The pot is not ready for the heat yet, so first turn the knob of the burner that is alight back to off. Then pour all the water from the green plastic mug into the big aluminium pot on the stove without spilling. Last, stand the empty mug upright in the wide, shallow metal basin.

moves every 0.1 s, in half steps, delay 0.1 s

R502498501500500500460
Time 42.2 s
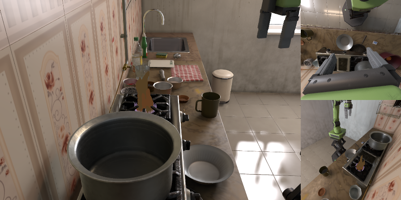C528 R588555438500600500521500402094e645523423

R500514508500500500460
R495540517502498501460
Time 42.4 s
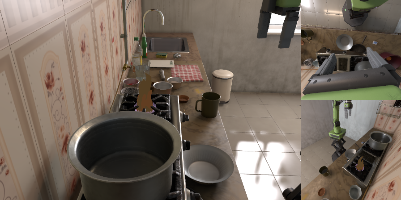C528 R588555438500600500521500402094e645523423

R492556527506498502500
R491558529507496504500
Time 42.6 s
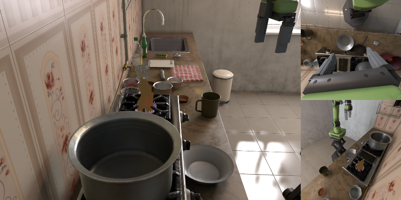C528 R587560440500600501522501402086e646523423

R491556529509494505460
R492554527509494505469
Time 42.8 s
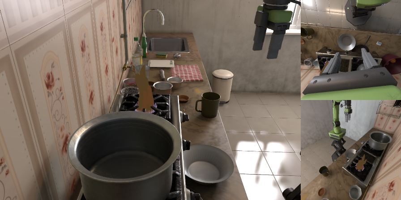C528 R586566443499600503523504403057e647522423

R492548520509494505500
R492540518511494505500
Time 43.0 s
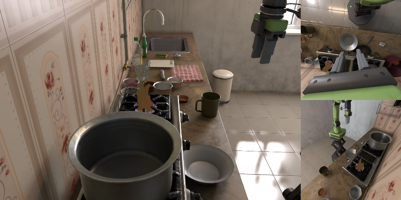C528 R585572445497600507525507403033e646522421

R494534519511496505500
R495532522511496505500
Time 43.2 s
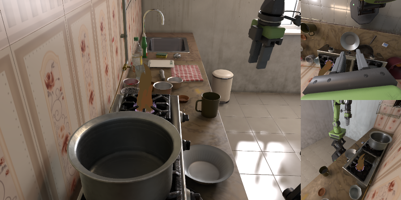C528 R584576447495599510527511404033e646522418

R495534524513494504500
R489550528517492507500
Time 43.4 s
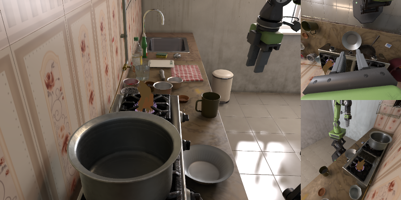C528 R583579448494599513528514405033e645523415

R484574539524488510500e487508456
R480592550532484512500e476512455
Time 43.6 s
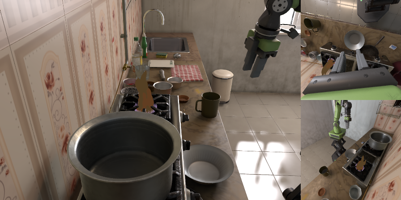C528 R581586452490598519531521407033e644523410

R478598556536482513500e464520455
R476598555535482515500e450526459
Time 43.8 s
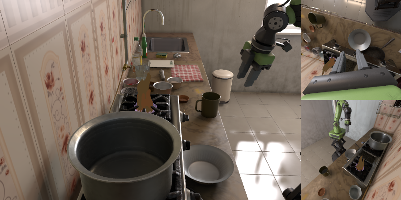C528 R579596457485594530535533413033e641524406

R477598554535482515500
R477594554533482515500
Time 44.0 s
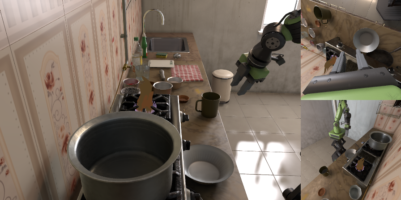C528 R576606462478589539539545420033e636527402

R476592551533482515500
R476588551533482515500
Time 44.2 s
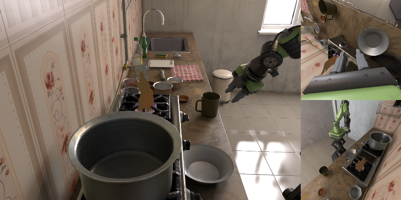C528 R574614466473585546541553426033e629531399

R476586549533482515500
R474584549533482515500
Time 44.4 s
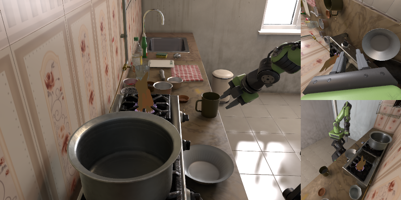C528 R571625472464575555543566438033e620537397

R475580547533482515500
R475574547533482515500e403642489
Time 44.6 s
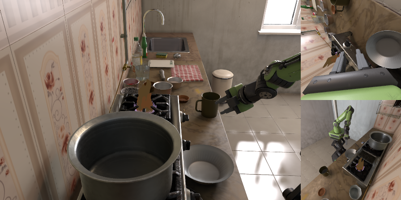C528 R568633477457566561543575450033e610547396

R473570546533482515500e414664486
R474566544533482515500
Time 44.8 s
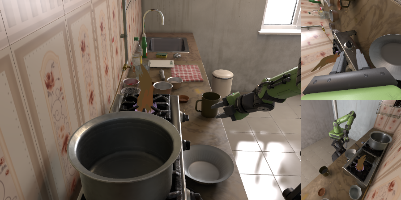C528 R565640482450556566542582462033e600560395

R474562542533482515500
R473556540531482514500
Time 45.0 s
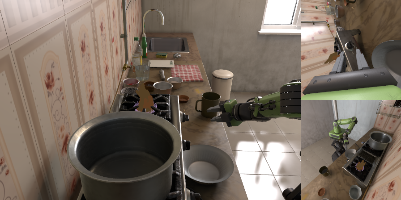C528 R562646486443546568540588475033e593578393

R471550539528484511500
R474544538522488509500
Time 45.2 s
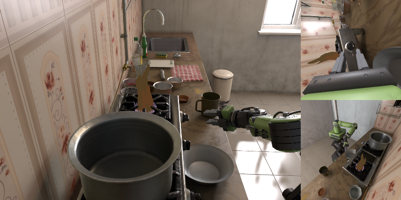C528 R559652490437536569538592487033e590600390

R474540538514492509500
R477532535506496506500e500546542
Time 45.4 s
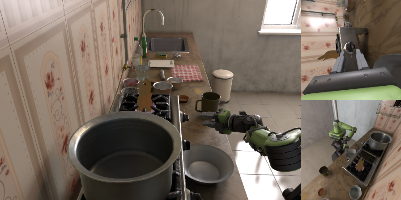C528 R556655492434530568536593494033e592617391

R482522530e489502541
R489512522
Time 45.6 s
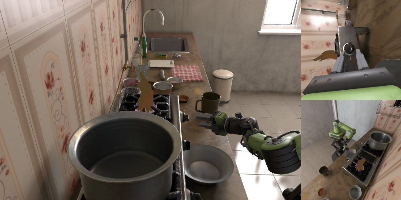C528 R553659496431526568534594498033e592623395

R496504511
hold
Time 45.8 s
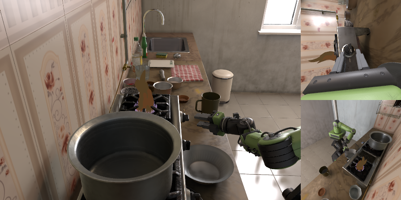C528 R551660498432526568534594498033e591622398

hold
R502498501500500500500
hold
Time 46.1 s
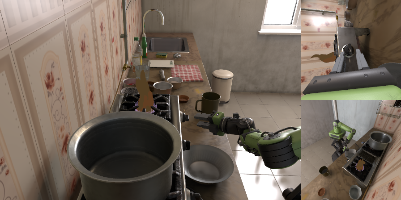C528 R551660498432526568534594498033e591622399

R498500508500500500496
R491502516
R482504526
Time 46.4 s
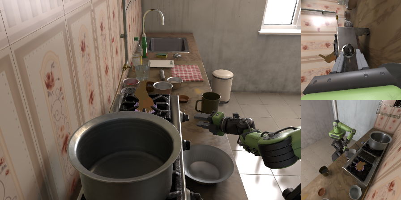C528 R551660498432526568534594498033e591622399

R473506531
R473506531
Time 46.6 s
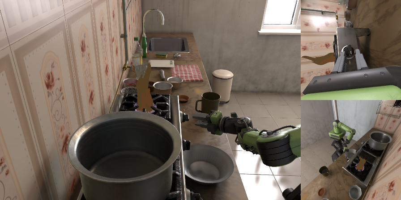C528 R549661501432526568534594498029e590622402

R477506526
R483504520
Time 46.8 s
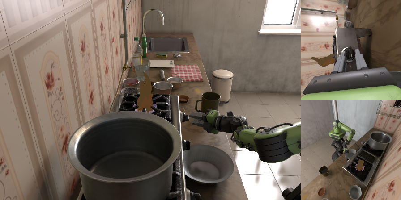C528 R547661503432526568534594498029e590622405

R489502515
R493502508
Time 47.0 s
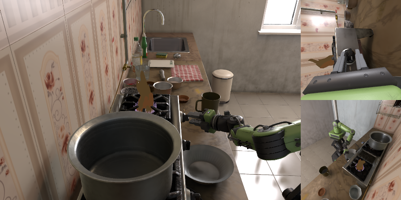C528 R544662506432526568534594498029e589622408

hold
hold
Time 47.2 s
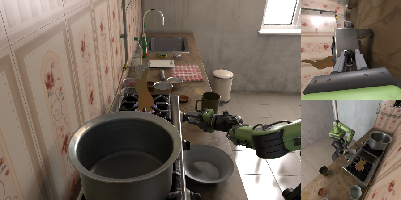C528 R543662507432526568534594498029e589622409

R499500502500500500471
hold
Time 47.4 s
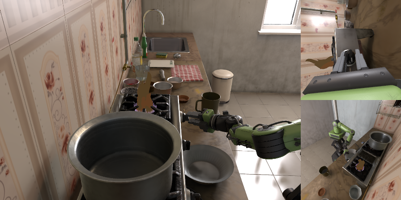C528 R543662507432526568534594498029e589622409

hold
hold
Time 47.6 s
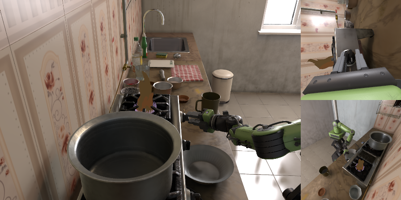C528 R543662507432526568534594498030e589622409

hold
R501502503
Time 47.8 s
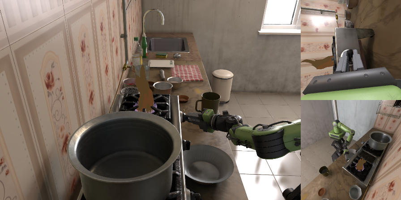C528 R543662507431526568534594498016e589622409

hold
hold
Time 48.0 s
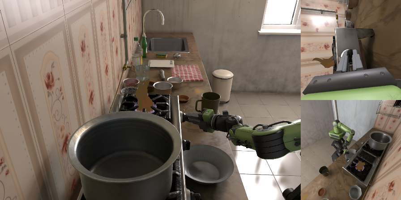C528 R543662507431525568534594499015e589622409

R501502503490500499500
R501502503479500500500
R501504503470500501500
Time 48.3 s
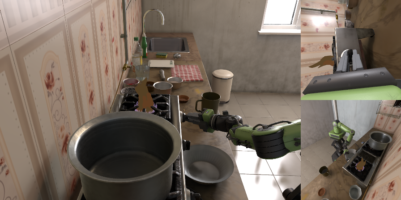C528 R543662507431527568533594497015e589621409

R501504503464500501500
R501504503460500500500
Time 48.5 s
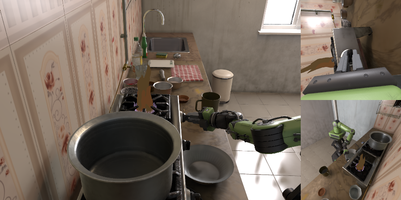C528 R543662507431533565533594488015e588617410

R501504503458502500500
R502504501460502500500
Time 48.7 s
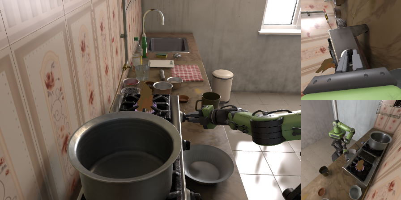C528 R543662507431541559532591475016e587612414

R502504501460502502500
R500504500460502502500
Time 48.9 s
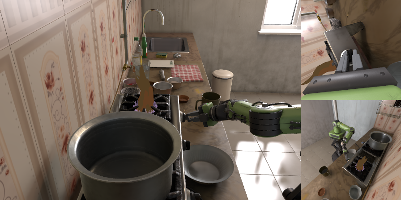C528 R543662507431547555532588465016e586607418

R500504500458500501500e506476569
R500504500460500500500
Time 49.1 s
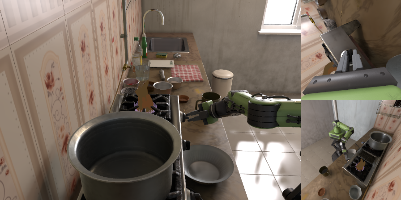C528 R543663507430555546531581450016e587604424

R501504498460500500500
R501504498460500502500
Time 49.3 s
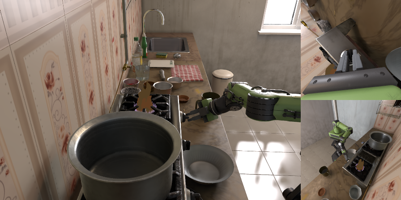C528 R543663507430559540530575442015e588601431

R501502498458500501500
R501502498460500502500
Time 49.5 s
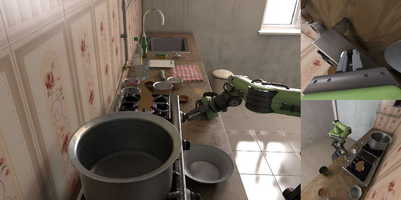C528 R543663507429563531530567432016e589599439

R501502496460498502500
R501504496460498502500
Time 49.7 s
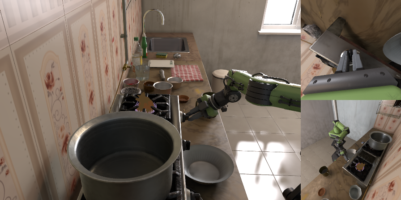C528 R543663507429567520529554421015e592597446

R501504496460498502500e547488584
R501504496460498500500e557484587
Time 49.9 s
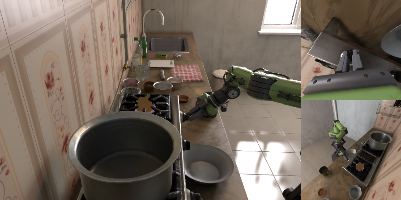C528 R543663507428569510529543414015e596596454

R502504494460498500500
R500504494460498502500e566520584
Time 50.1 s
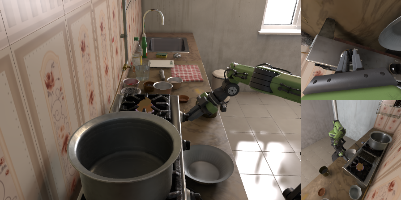C528 R543663507427569501528531409015e601594462

R500504494461498503500
R500502494466498502500
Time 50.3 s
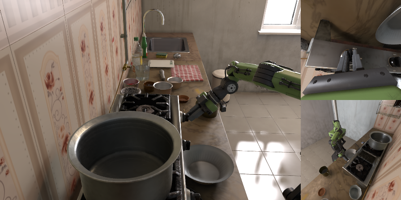C528 R543663507427568491528518406015e607595470

R500504494473498500500
R500508494479498500500e573570548
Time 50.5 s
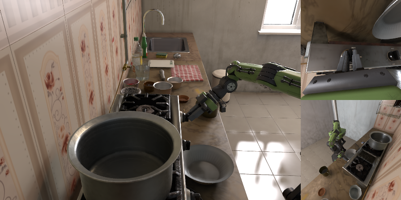C528 R543663507427566483528506404015e614599477

R500504494485498502500e557566532
R499502496489498501500
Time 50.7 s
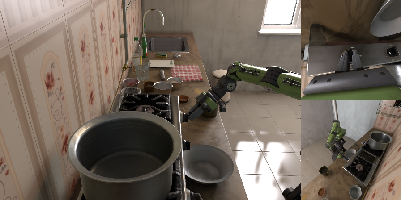C528 R543663507427564478528499404015e621605483

hold
hold
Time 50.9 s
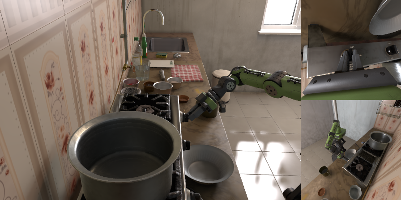C528 R543663506426563476529496404016e625611485

R500500494
hold
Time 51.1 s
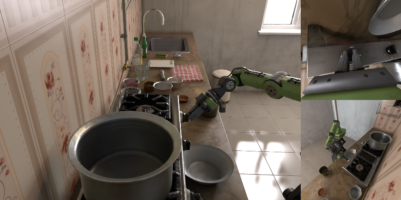C528 R543663506426563475529496404016e626611485

hold
R501500496498500499521
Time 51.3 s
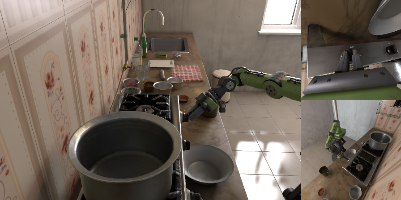C528 R543663506426563475529496404016e626611485

R503500497
R503498497
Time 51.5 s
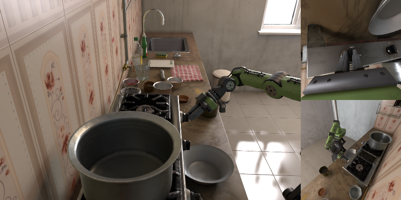C528 R543663506426563475529496404016e626611485

R505498497
R506496495
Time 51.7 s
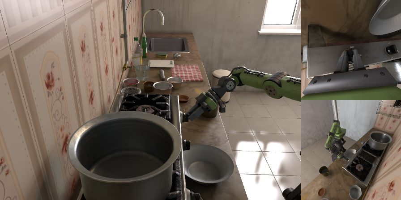C528 R543663507426563475529496404027e626611485

R509492499e499488502
R520486504e499470502
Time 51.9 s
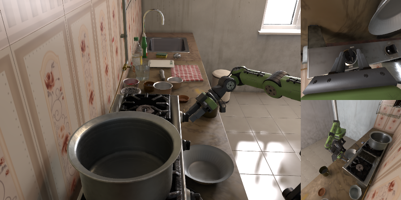C528 R543663507426563475529495404037e626610485

R533478515e506452506
R552472533500510500500e508424507
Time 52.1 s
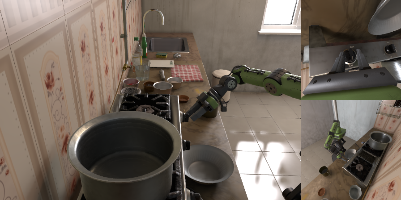C528 R545662507426563475529495404037e626608485

R569470549498520499500e513412506
R566470556499530497500e513406500
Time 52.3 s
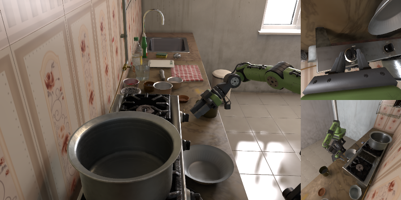C528 R551659512425563478525495403037e626601486

R557492547497536495500
R545488543499538496500
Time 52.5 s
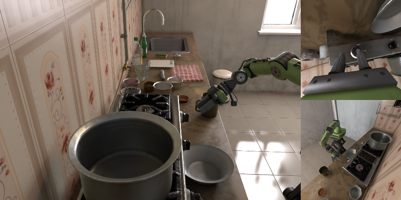C528 R556658516424563483517494402037e628591486

R544488545499540496500
R547492550499542497500
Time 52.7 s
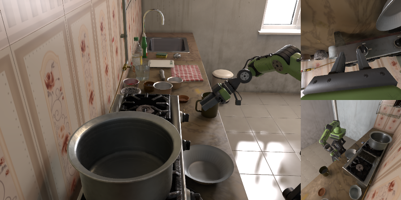C528 R562656522423564496500494400037e627584485

R548494553499540497500
R547496552499540497500
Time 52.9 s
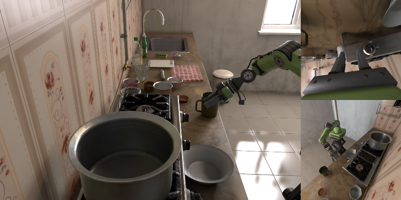C528 R567656527424565507485493401037e628580484

R547498552499540497500
R547498550499540496500
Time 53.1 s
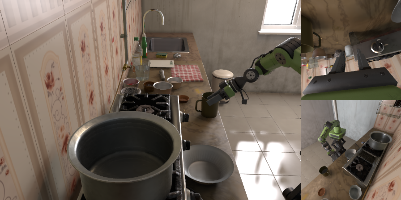C528 R570656532426565515475493404037e628577483

R547500552499540496500
R545500552499540497500
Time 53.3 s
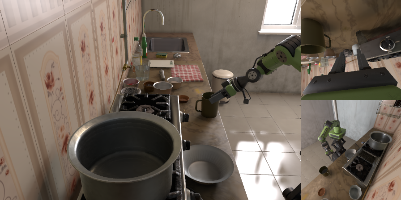C528 R576656539431567527458493410037e628574482

R545502552499540497500
R545502552499542497500
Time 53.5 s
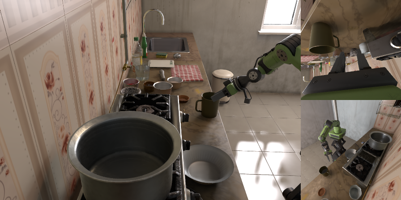C528 R581656544436567536445493417037e628573481

R543504551499542496500
R539506550501540496500
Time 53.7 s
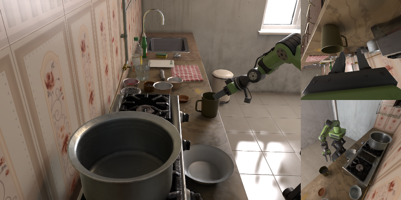C528 R585657550442568545434493426037e628572481

R536506547501540498500
R534508544499540497500
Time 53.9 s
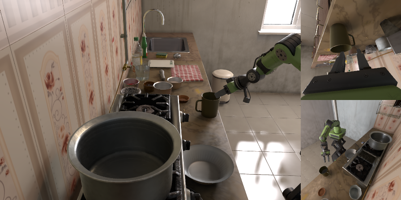C528 R589658555450569552424494436037e626572480

R533508542499540497500
R528510538499536496500
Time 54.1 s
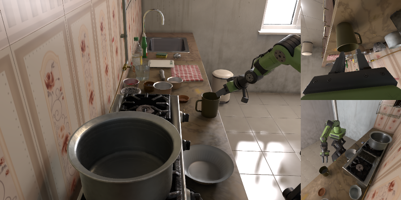C528 R592659560458570558415494447037e625573480

R523510534501532498500
R516514534501526498500
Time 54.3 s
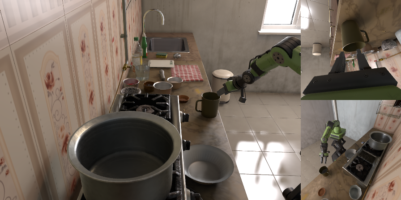C528 R595660564467570563409495458037e624575479

R515516534501520498500
R510518528
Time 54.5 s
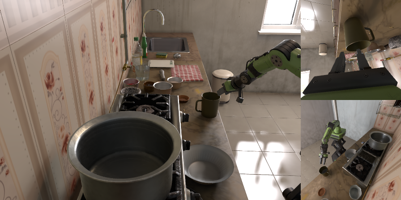C528 R596662567473571565406495466037e623578480

R504514520500504500500
R501508511
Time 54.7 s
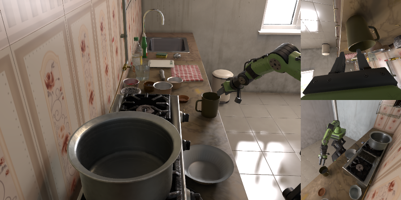C528 R597664570475571566405496469037e623581481

hold
hold
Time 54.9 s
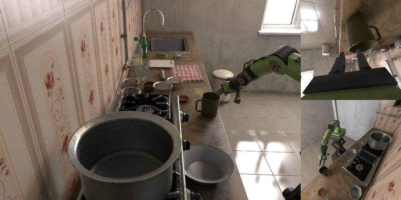C528 R597665571475571566405495469037e623584482

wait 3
R503494497
hold
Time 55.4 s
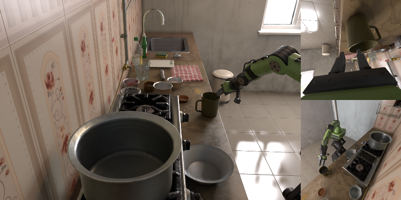C528 R597665571475571566405495469037e623584482

hold
hold
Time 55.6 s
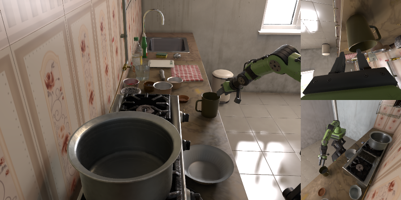C528 R597665571475571566405495469037e623583482

R499508510
R495518522
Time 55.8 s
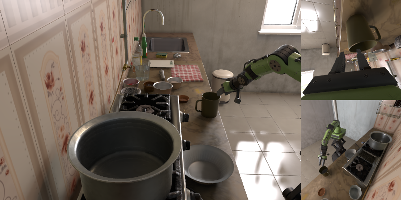C528 R597665571475571566405495469037e623583482

R494530534
R491534537
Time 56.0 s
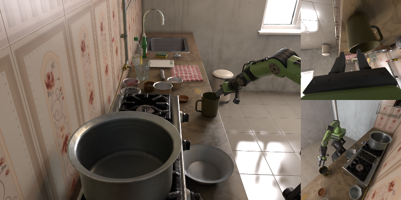C528 R596667573475571566405495469037e624587483

R493534536
R494526527
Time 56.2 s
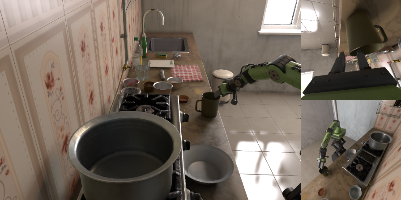C528 R595672578475571566405495469037e626594486

R494518519
R496510511
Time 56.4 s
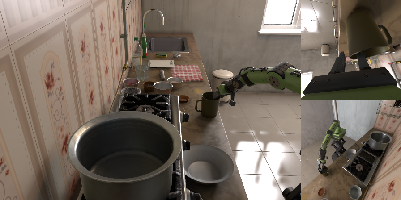C528 R594674581475571566405495469037e629602487

R499504504
hold
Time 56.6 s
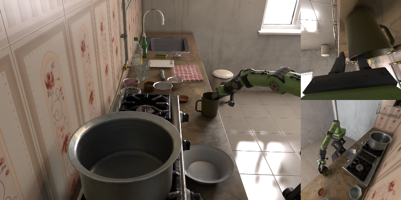C528 R594675582475571566405495469037e631607488

hold
hold
R503496499500500500464
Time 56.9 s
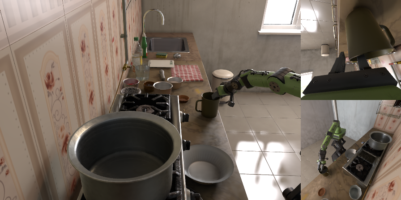C528 R594676582475571566405495469037e631608488

hold
hold
hold
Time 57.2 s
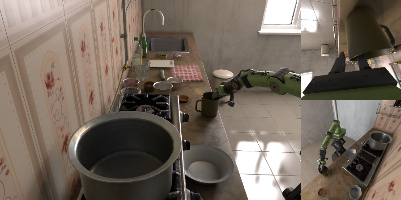C528 R594676582475571566405495469031e631608488

hold
hold
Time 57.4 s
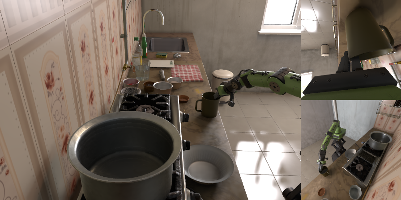C528 R594676582475571566405495469011e631608488

hold
hold
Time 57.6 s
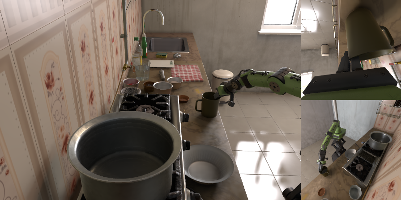C528 R594676582475571566405496469011e631608488

R499484497
R497470495
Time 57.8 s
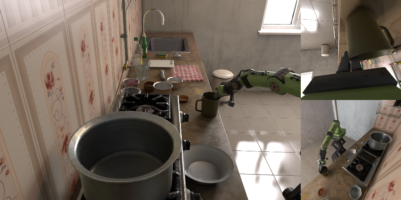C528 R594676582475571566405496469011e631608488

R495450488
R492440479
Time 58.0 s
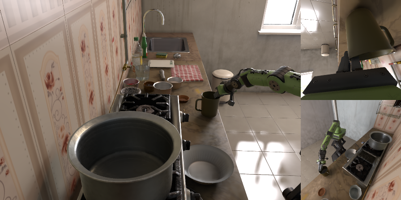C528 R593674582475571566405496469011e630605488

R485426468499496502500
R478418457500492500500
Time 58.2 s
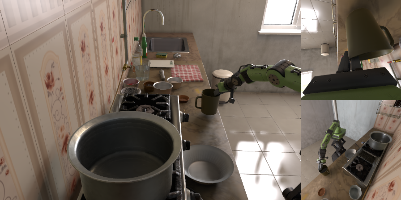C528 R593668580475571566405496469011e627598487

R471410445500486500500
R462408434499478502500
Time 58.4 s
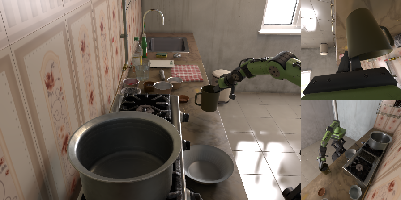C528 R590661576474571565406496467011e625588484

R458406426499472502500
R457408424499468502500e493416454
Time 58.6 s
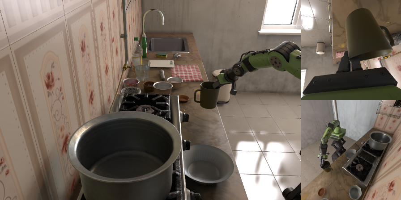C528 R587652570469571563408496460011e623577480

R456412421499468502500e496424453
R454414421499470502500e502430454
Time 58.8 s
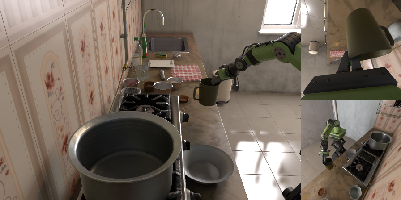C528 R583645564464571560412496453011e622568475

R450416417502470501500e506432454
R451418416502470501500e508438454
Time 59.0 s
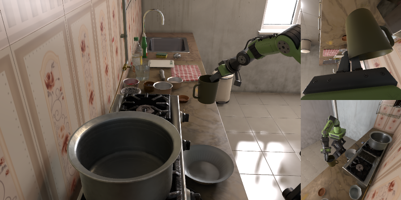C528 R577635554456571555419495441011e622560470

R450422413499470502500
R450420413499472502500
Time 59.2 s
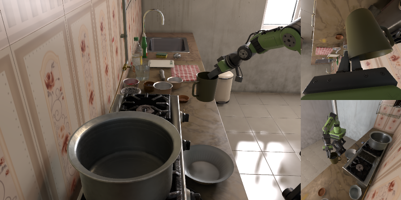C528 R572627546451571550426496433011e623554465

R450424413499472502500
R448426411499472502500
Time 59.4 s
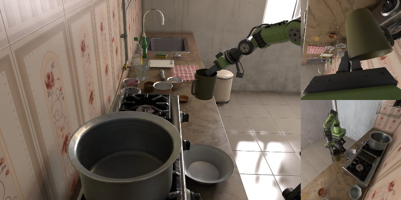C528 R567619537446571545433496426011e624548460

R448428411499472502500
R447428408502474501500
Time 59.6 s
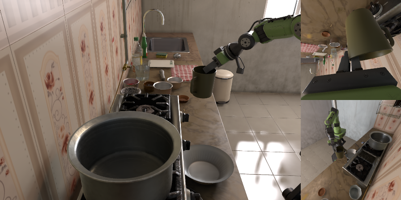C528 R561612529442571539441496420011e625544456

R447430408504474501500
R447432408506474502500
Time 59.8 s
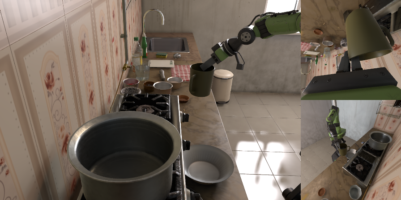C528 R556605520438571534448496414011e626541451

R448436411510474501500
R447438408514474502500
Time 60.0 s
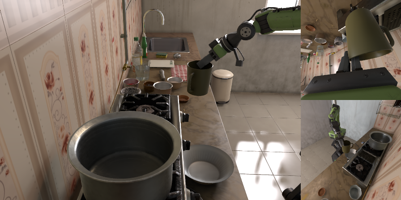C528 R550599510435570530457498410011e626538446

R445440407518474503500
R445442407520474504500
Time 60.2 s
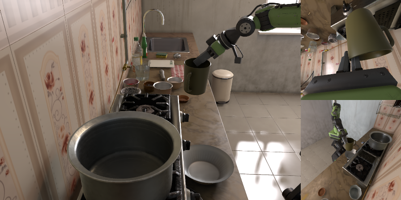C528 R546594503433569528463502407011e627535441

R446442406520474504500
R444444405521474507500
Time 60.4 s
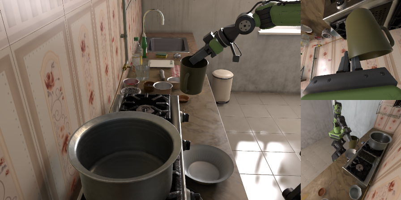C528 R538587492430566526474510404011e627533436

R444448405520476508500
R442450404520476508500
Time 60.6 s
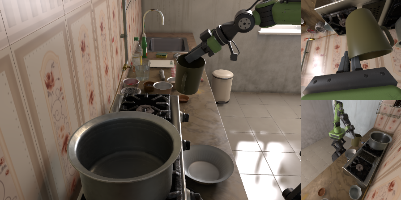C528 R532582482426563524483517403011e627532432

R442454404518476508500
R441458402520478508500
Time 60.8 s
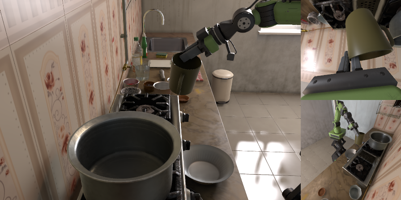C528 R526577472423559523490524403011e626531427

R439462401520482510500
R439464401519486512500
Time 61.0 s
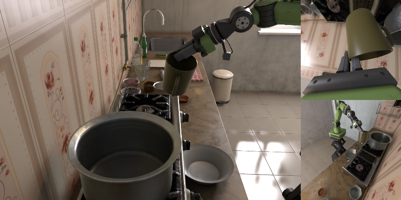C528 R520573462420556520497531405011e625532423

R441466402517488512500
R441470402518490510500
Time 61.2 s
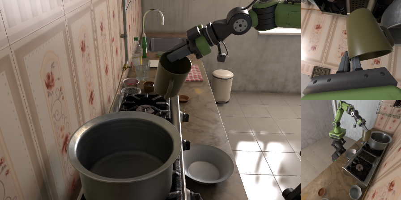C528 R515571455417553520500536407011e623533419

R440476404518494510500
R438480403515498511500
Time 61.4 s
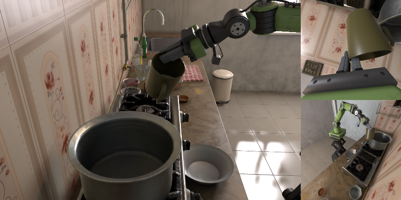C528 R507567442414547520503544410011e620535414

R443486409512500510500
R447490414508500507500
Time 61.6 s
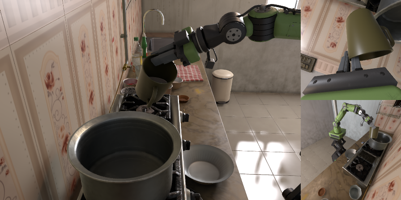C528 R500566432413543522502549413011e616538409

R457494430507500504500
R464496441
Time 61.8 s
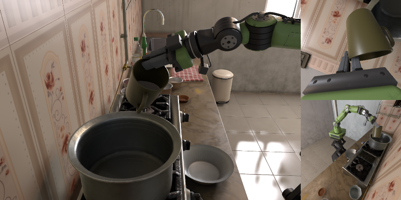C528 R494565423412541524501552415011e611543404

R473498454
R478498462
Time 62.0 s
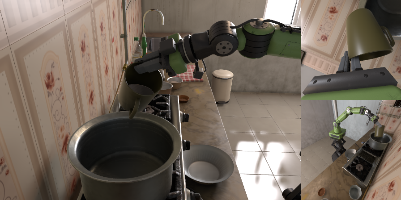C528 R490565416412540525501554416011e607549401

R488498479501500503500
hold
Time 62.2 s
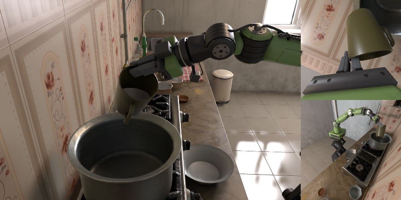C528 R487566412411540525501554416011e604553400

R503494503
R505494504
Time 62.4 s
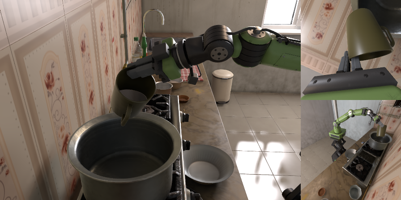C528 R486566411411539525500554416011e603554399

hold
hold
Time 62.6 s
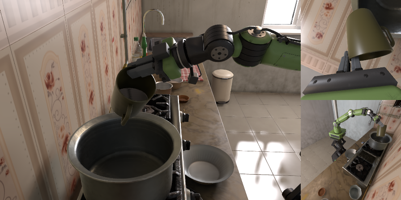C528 R486565411411539525500554416011e603554399

hold
R505496504
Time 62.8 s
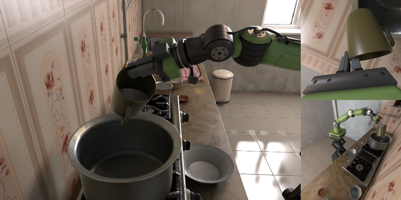C528 R486566411411539525500554416011e603554399

R505496506
R505496504
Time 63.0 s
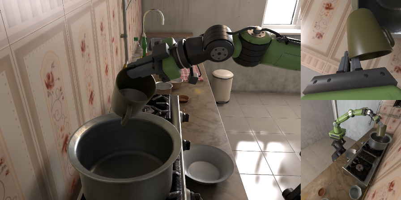C528 R486566411411539525500554416011e603554399

hold
hold
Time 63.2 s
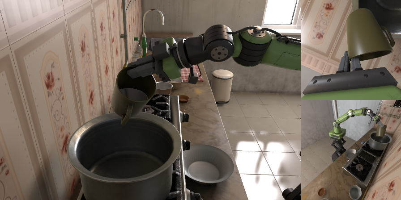C528 R486566411411539525500554416011e603554399

hold
R501502498507500504500
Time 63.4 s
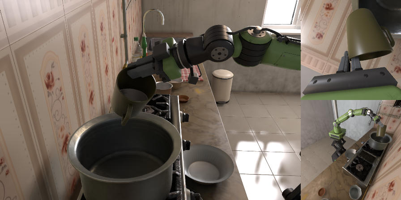C528 R486566411411539525500554416011e603554399

R495506494512498508500
R493512489518498510500
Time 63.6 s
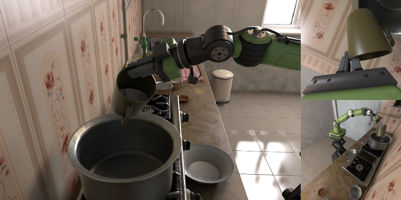C528 R486566411411538525500556417011e603554398

R492510487522500511500
R494510486522500511500
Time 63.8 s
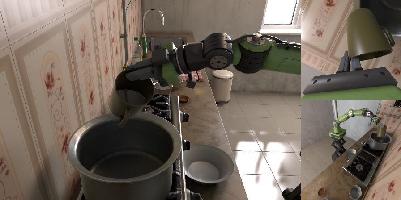C528 R485568410410533527499561420011e603555396

R495510488520498510500
R497506491518498510500
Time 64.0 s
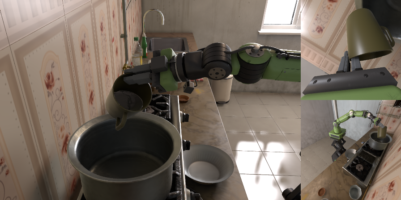C528 R484569408408527529496567426011e603557393

R499506491516500509500
R500504494513500506500
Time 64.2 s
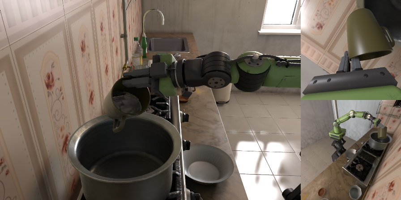C528 R483570407407522530494572430011e603559390

R500502494513500506500
R500500494513500506500
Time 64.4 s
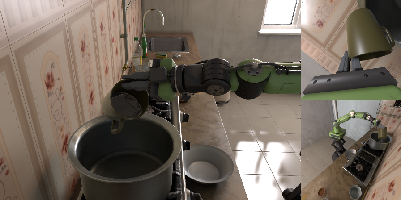C528 R483571406407519531493575434011e602560389

R500502492514500509500
R500500492514498509500
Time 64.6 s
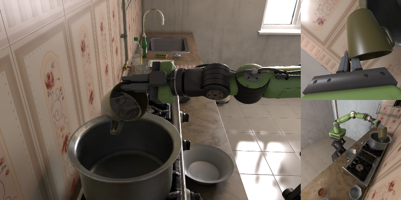C528 R482572405407516532492577436011e602562387

R500502494513498506500
R502498494513500506500
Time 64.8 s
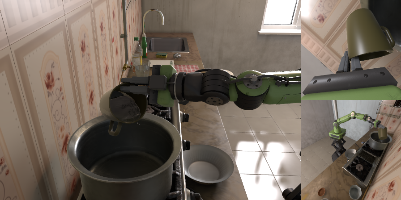C528 R482572404406511532490580441011e602563385

R502498494512500508500
R502500492514500509500
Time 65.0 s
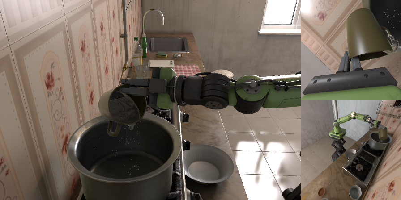C528 R482573403406508532488583445011e602565384

R502498494515500507500
R502500494515500507500
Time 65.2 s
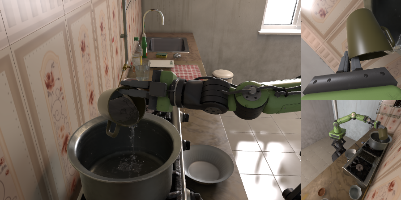C528 R481573402406504533486585449011e602566383

R502498494513500506500
R504498493513500506500
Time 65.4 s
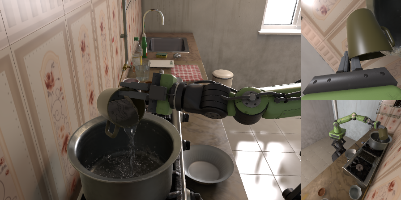C528 R481573401406501533484587453011e601568382

R504496493512500508500
R504498495512500508500
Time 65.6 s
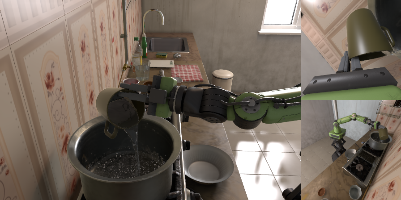C528 R481574400406498533483589457011e601570381

R504498495515500507500
R504498495515500507500
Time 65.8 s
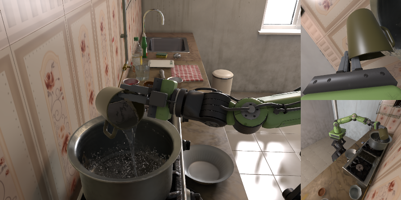C528 R481574399406494533480590461011e601572379

R504496493515500507500
R504496493513500506500
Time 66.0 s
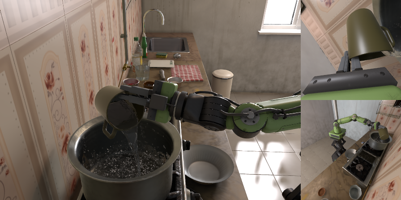C528 R481574398406490532479592466011e601574378

R506494495512500508500
R506496495512500508500
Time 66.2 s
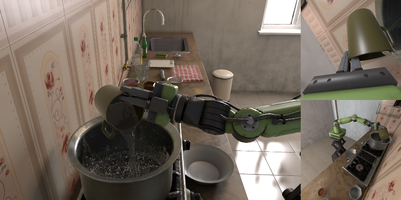C528 R482574397406487532477593470011e600575378

R504496495515500507500
R504494493517500507500
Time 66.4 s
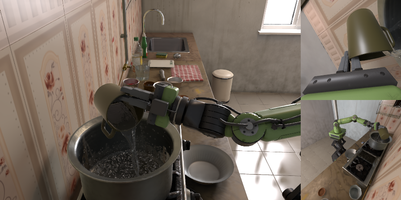C528 R482574396406483531474593474011e600577377

R507496492518500508500
R507494490520500510500
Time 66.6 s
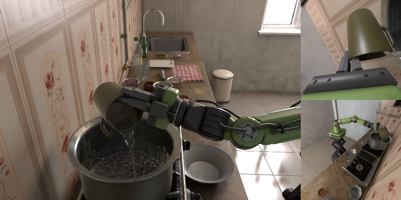C528 R482573395407479530472594480011e600579376

R508492488522500511500
R510490488522500511500
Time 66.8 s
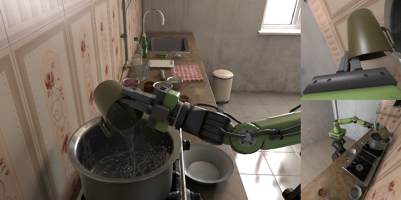C528 R482573394408474528470594486010e600582375

R512490489524500512500
R512490489526500512500
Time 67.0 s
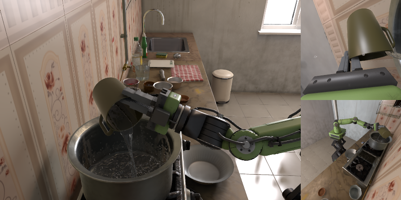C528 R483572392409469526466594494010e599585375

R510488488526502512500
R510488488526502512500
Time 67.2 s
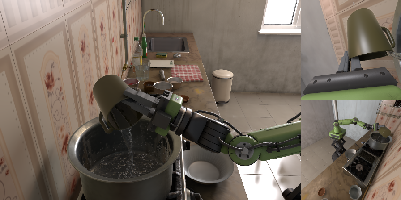C528 R484572391410464524463593500010e599587374

R512488489524500512500
R513488492520500510500
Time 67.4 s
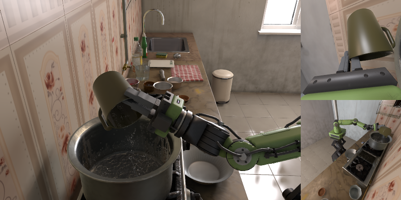C528 R485571389412457520459590511010e598591374

R510488495516502509500
R507492498511502505500
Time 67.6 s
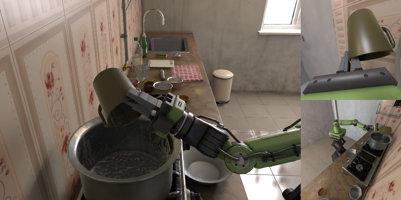C528 R485570388413454517456588516010e598593374

hold
hold
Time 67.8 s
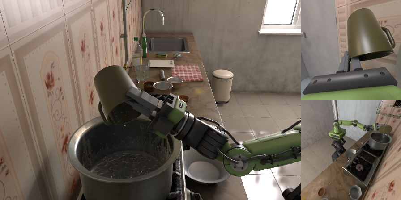C528 R486569387415450515454586522010e598594375

R503496503
hold
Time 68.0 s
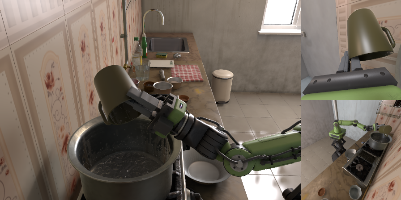C528 R486569387415450515454586522010e598594375

hold
hold
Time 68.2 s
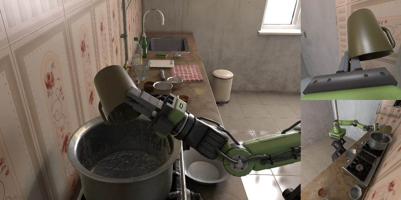C528 R486569387415450515454586522010e598594375

hold
R503494505
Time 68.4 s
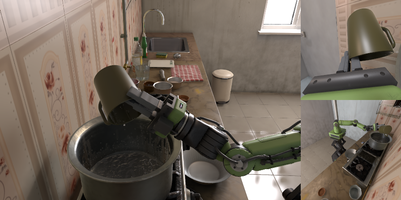C528 R486569387415450515454586522010e598594375

hold
hold
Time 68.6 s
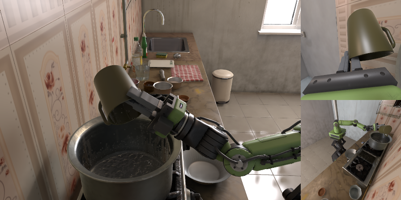C528 R486569387415450515454586522010e598594375

hold
hold
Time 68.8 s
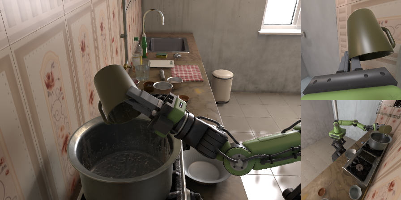C528 R486569387415450515454586522010e598594375

hold
hold
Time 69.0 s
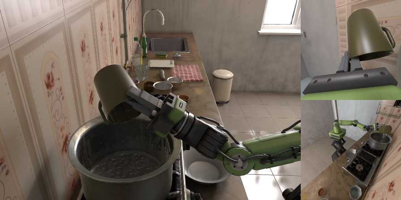C528 R486569387415450515454586522010e598594375

R506496506
R519488521498500499500
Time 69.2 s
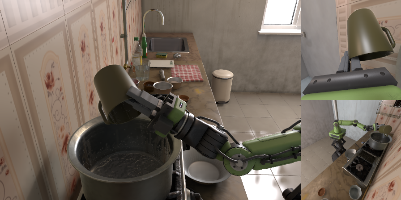C528 R486569387415450515454586522010e598594375

R534478538496500499500e523460474
R553468558491500495500e534434466
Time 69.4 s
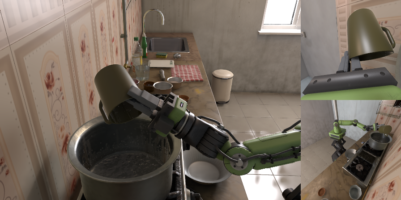C528 R487569389414451515454586521010e598592374

R565468575483500493500
R570470585474500488500
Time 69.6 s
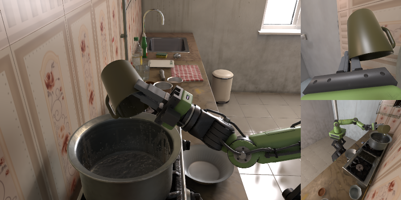C528 R492566394413452516455587519010e602586370

R569482587467500484500
R568490584464502480500
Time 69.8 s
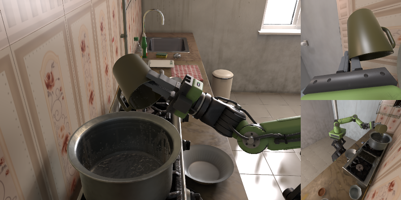C528 R499563402412457519459590512010e607576368

R567496582464502480500
R563504579464502482500
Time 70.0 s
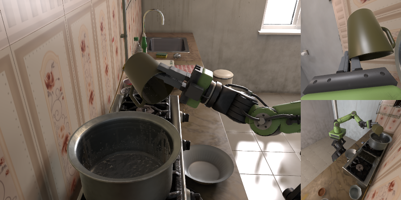C528 R504563408410464523464593503010e612564368

R562510576466500483500
R560520575466500481500
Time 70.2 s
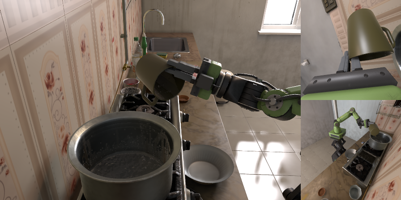C528 R511563416408474528470595491010e618554371

R559526573464500480500
R558532570464500480500
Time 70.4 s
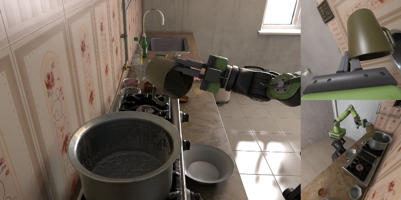C528 R517564423406483530476595479010e622546376

R557538566466500481500
R556546563466500481500
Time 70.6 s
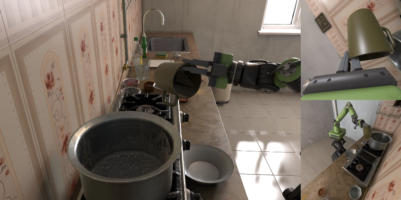C528 R524569432405496532484592464010e627538383

R552552560464500480500
R549556557464500480500
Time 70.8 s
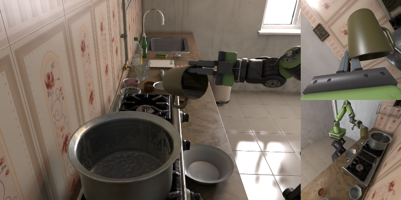C528 R530574438405507532490588453010e630533391

R548560555466500481500
R547566550466500481500
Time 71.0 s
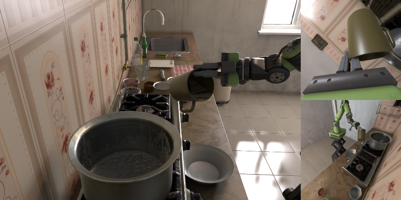C528 R535580444406517530496582442010e633529398

R546568548464500480500
R543570545464500482500
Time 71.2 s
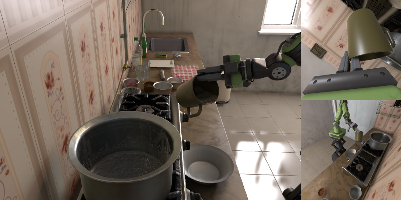C528 R540587449408527528501574433010e633528404

R539574542464500482500
R536578539466500481500
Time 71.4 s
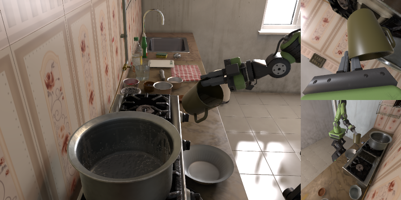C528 R543592453409534525505567426010e631528410

R535582536466498481500
R534584534464498480500e449538564
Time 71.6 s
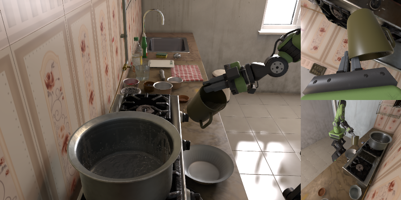C528 R547602458413545519509554416010e627530416

R532584533464500482500
R527584527464500480500
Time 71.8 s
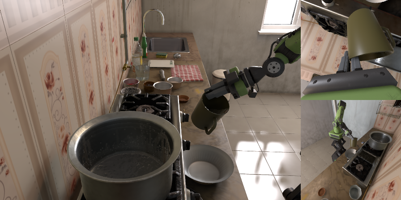C528 R551611461416553513513543410010e622533423

R524584524464500480500
R521584521464500480500
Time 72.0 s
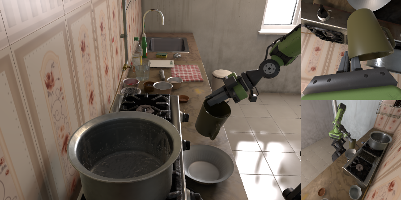C528 R553620464420559506515530406010e617538430

R517584520466500483500
R512590516469500484500
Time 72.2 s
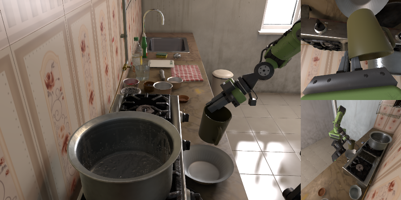C528 R555629466424565497517516403010e613544437

R508594515473500485500
R501586511484500491500
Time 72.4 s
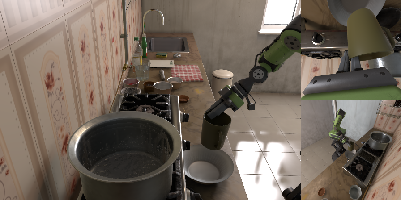C528 R556638468428569490518504402010e610551445

R497572510e472566529
R494554505
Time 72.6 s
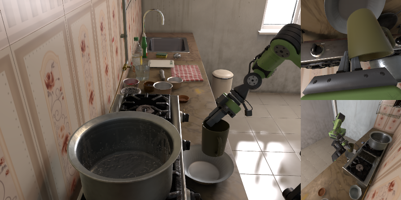C528 R556648470431571485518496402010e607559450

R495536503
R498516499
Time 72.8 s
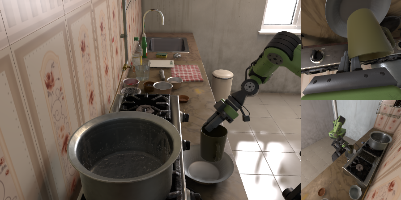C528 R555655470431571485518496402010e604565452

R500504500
R503498499498500499500
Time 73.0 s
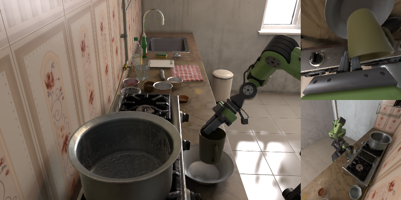C528 R555657471431571485518497402010e603567453

hold
hold
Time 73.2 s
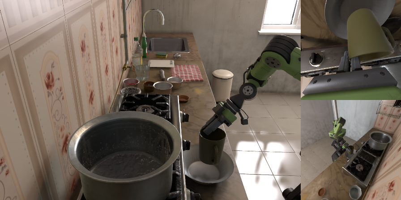C528 R555657471431571485518496402010e603567453

hold
hold
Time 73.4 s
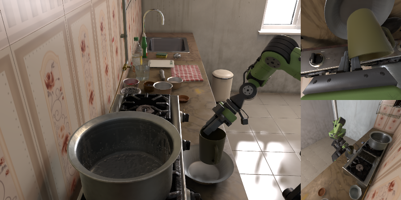C528 R555657471431571484518496402010e603567453

R501496496
hold
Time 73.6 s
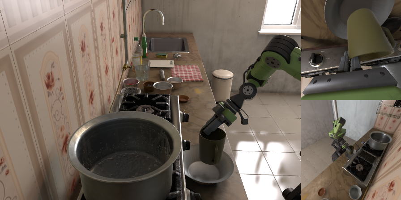C528 R555657471431571484518496402010e603567453

R501498496
hold
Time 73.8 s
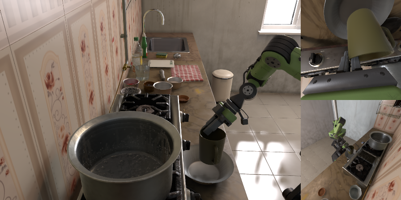C528 R554657470431571484518496402010e603567452

hold
hold
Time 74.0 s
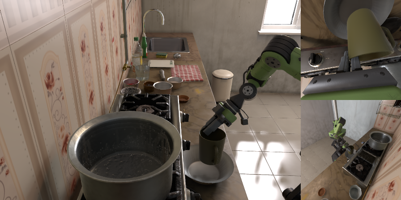C528 R554657470431571484518496402010e603567452

hold
R503496499
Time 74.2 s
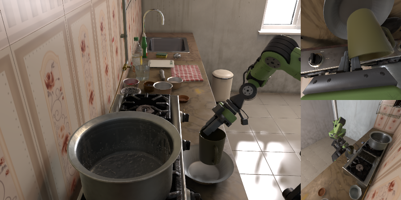C528 R554657470431571484518496402010e603567452

hold
hold
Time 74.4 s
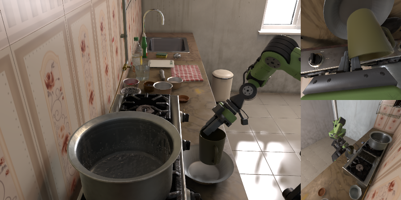C528 R554657470431571484518496402010e603567452

hold
hold
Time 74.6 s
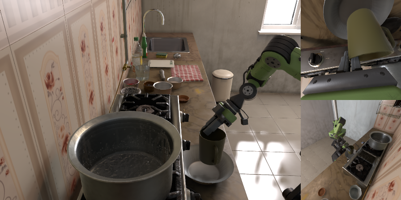C528 R554657470431571484518496402010e603567452

R498510499
R492526500502500501500
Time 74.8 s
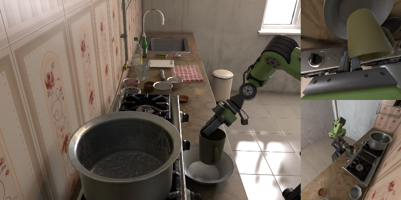C528 R554657470431571484518496402010e603567452

R485538500
R484540499504500501500
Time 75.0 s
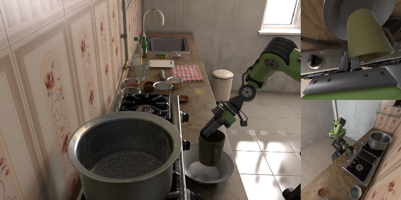C528 R554659470431571484518496402010e602569453

R485538500504502501500
R490534499504502501500
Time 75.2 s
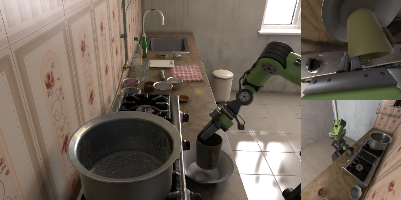C528 R551664470431571485518497402010e601573453

R492530500
R494526500
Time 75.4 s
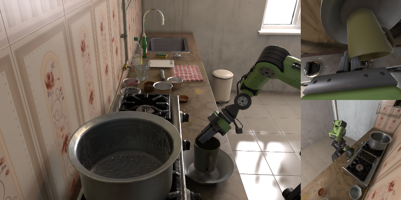C528 R550668470430571487517499402010e599576453

R496522501
R498516499
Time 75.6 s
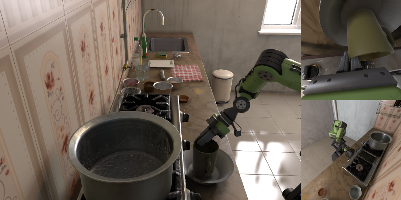C528 R549671470430571487517499402010e599578453

R501510498
R503506499
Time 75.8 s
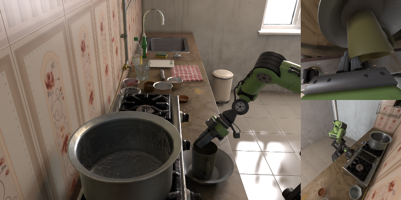C528 R549673470430571487517499401010e598580453

hold
hold
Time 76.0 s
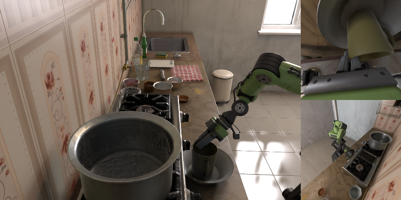C528 R548675470430571487517499401010e598581454

hold
hold
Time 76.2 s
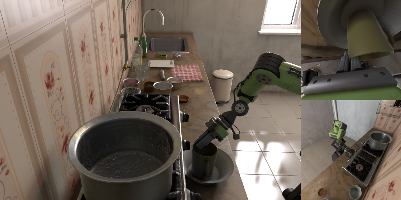C528 R549675470430571487517499401010e598581454

hold
R504498499500500500527
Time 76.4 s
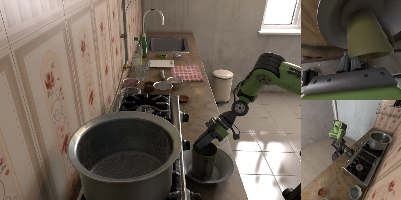C528 R549675470430571487517499401010e598581454

hold
R504496501
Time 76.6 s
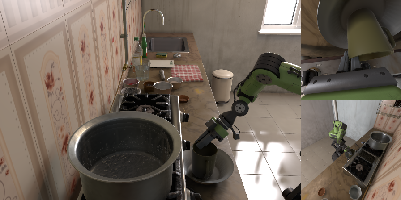C528 R549675470430571487517499401010e598581454

R504496501
R504494501
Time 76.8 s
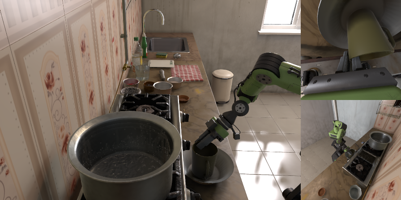C528 R549675470430571487517499401021e598581454

R506494500
R510490501
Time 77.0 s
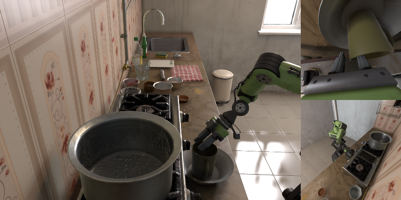C528 R549675470430571487517499401037e598581454

R515484500
R522476503
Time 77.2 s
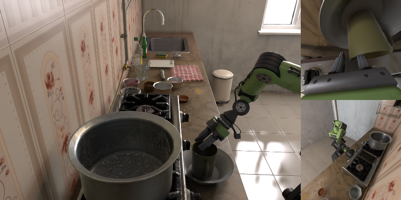C528 R550674470430571487517499401037e599580454

R530466505
R536454505
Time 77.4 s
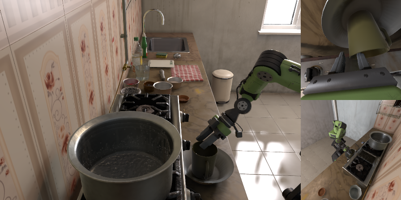C528 R552672471430571487517499401037e599578455

R538440506
R536432505
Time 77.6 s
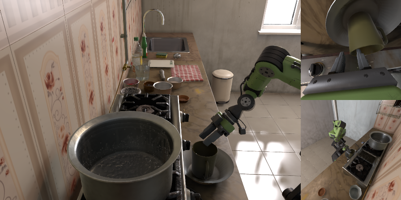C528 R555668471430571487517499401037e601575455

R532432504e535436503
R526444504500498500500
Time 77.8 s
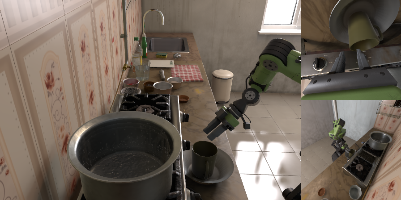C528 R559661472430571488517499401037e604569455

R522462503
R512480502
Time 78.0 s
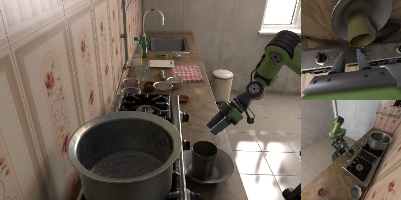C528 R562655472430571487517499401037e608563456

hold
hold
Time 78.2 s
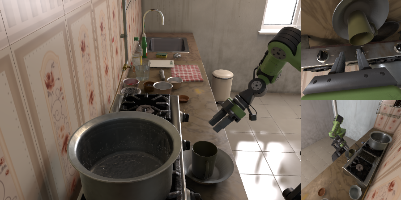C528 R563653473430571487518499402037e609561456

R503498499
hold
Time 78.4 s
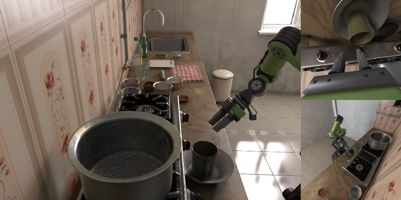C528 R563653473430571487518499402037e609561456

hold
hold
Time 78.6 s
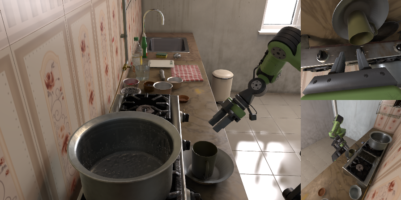C528 R563653473430571487518499402037e609561456

hold
hold
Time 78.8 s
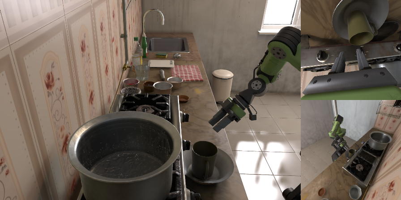C528 R563653473430571487518499402037e609561456

hold
hold
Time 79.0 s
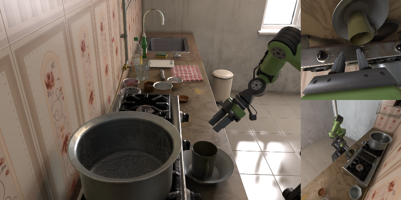C528 R563653473430571487518499402037e609561456

hold
hold
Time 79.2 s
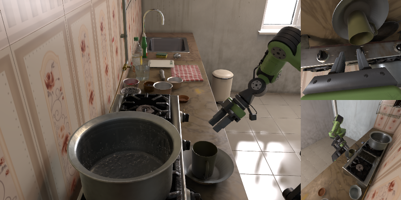C528 R563653473430571487518499402037e609561456

hold
hold
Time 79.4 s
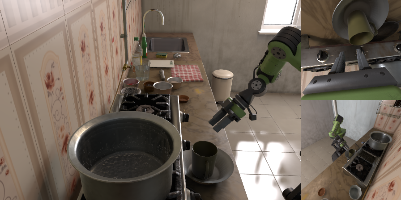C528 R563653473430571487518499402037e609561456

hold
hold
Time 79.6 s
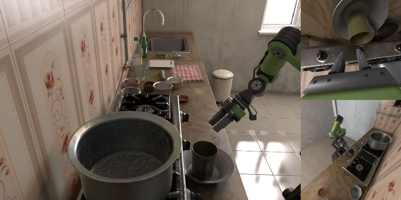C528 R563653473430571487518499402037e609561456

hold
hold
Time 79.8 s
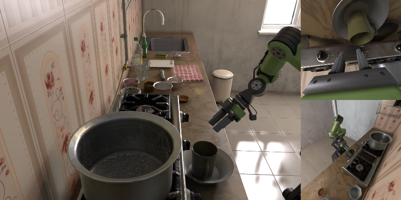C528 R563653473430571487518499402037e609561456

hold
hold
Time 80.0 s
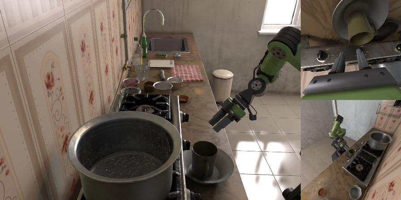C528 R563653473430571487518499402037e609561456

hold
hold
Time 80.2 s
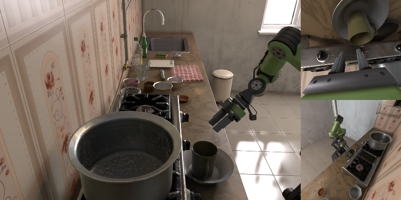C528 R563653473430571487518499402037e609561456

hold
hold
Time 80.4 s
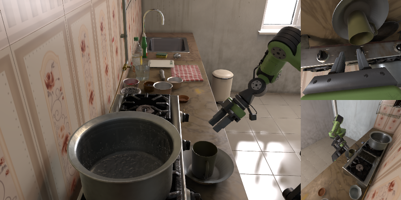C528 R563653473430571487518499402037e609561456

hold
hold
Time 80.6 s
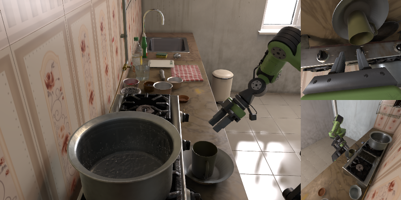C528 R563653473430571487518499402037e609561456

hold
hold
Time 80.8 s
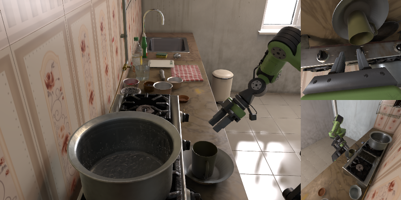C528 R563653473430571487518499402037e609561456

hold
hold
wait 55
done
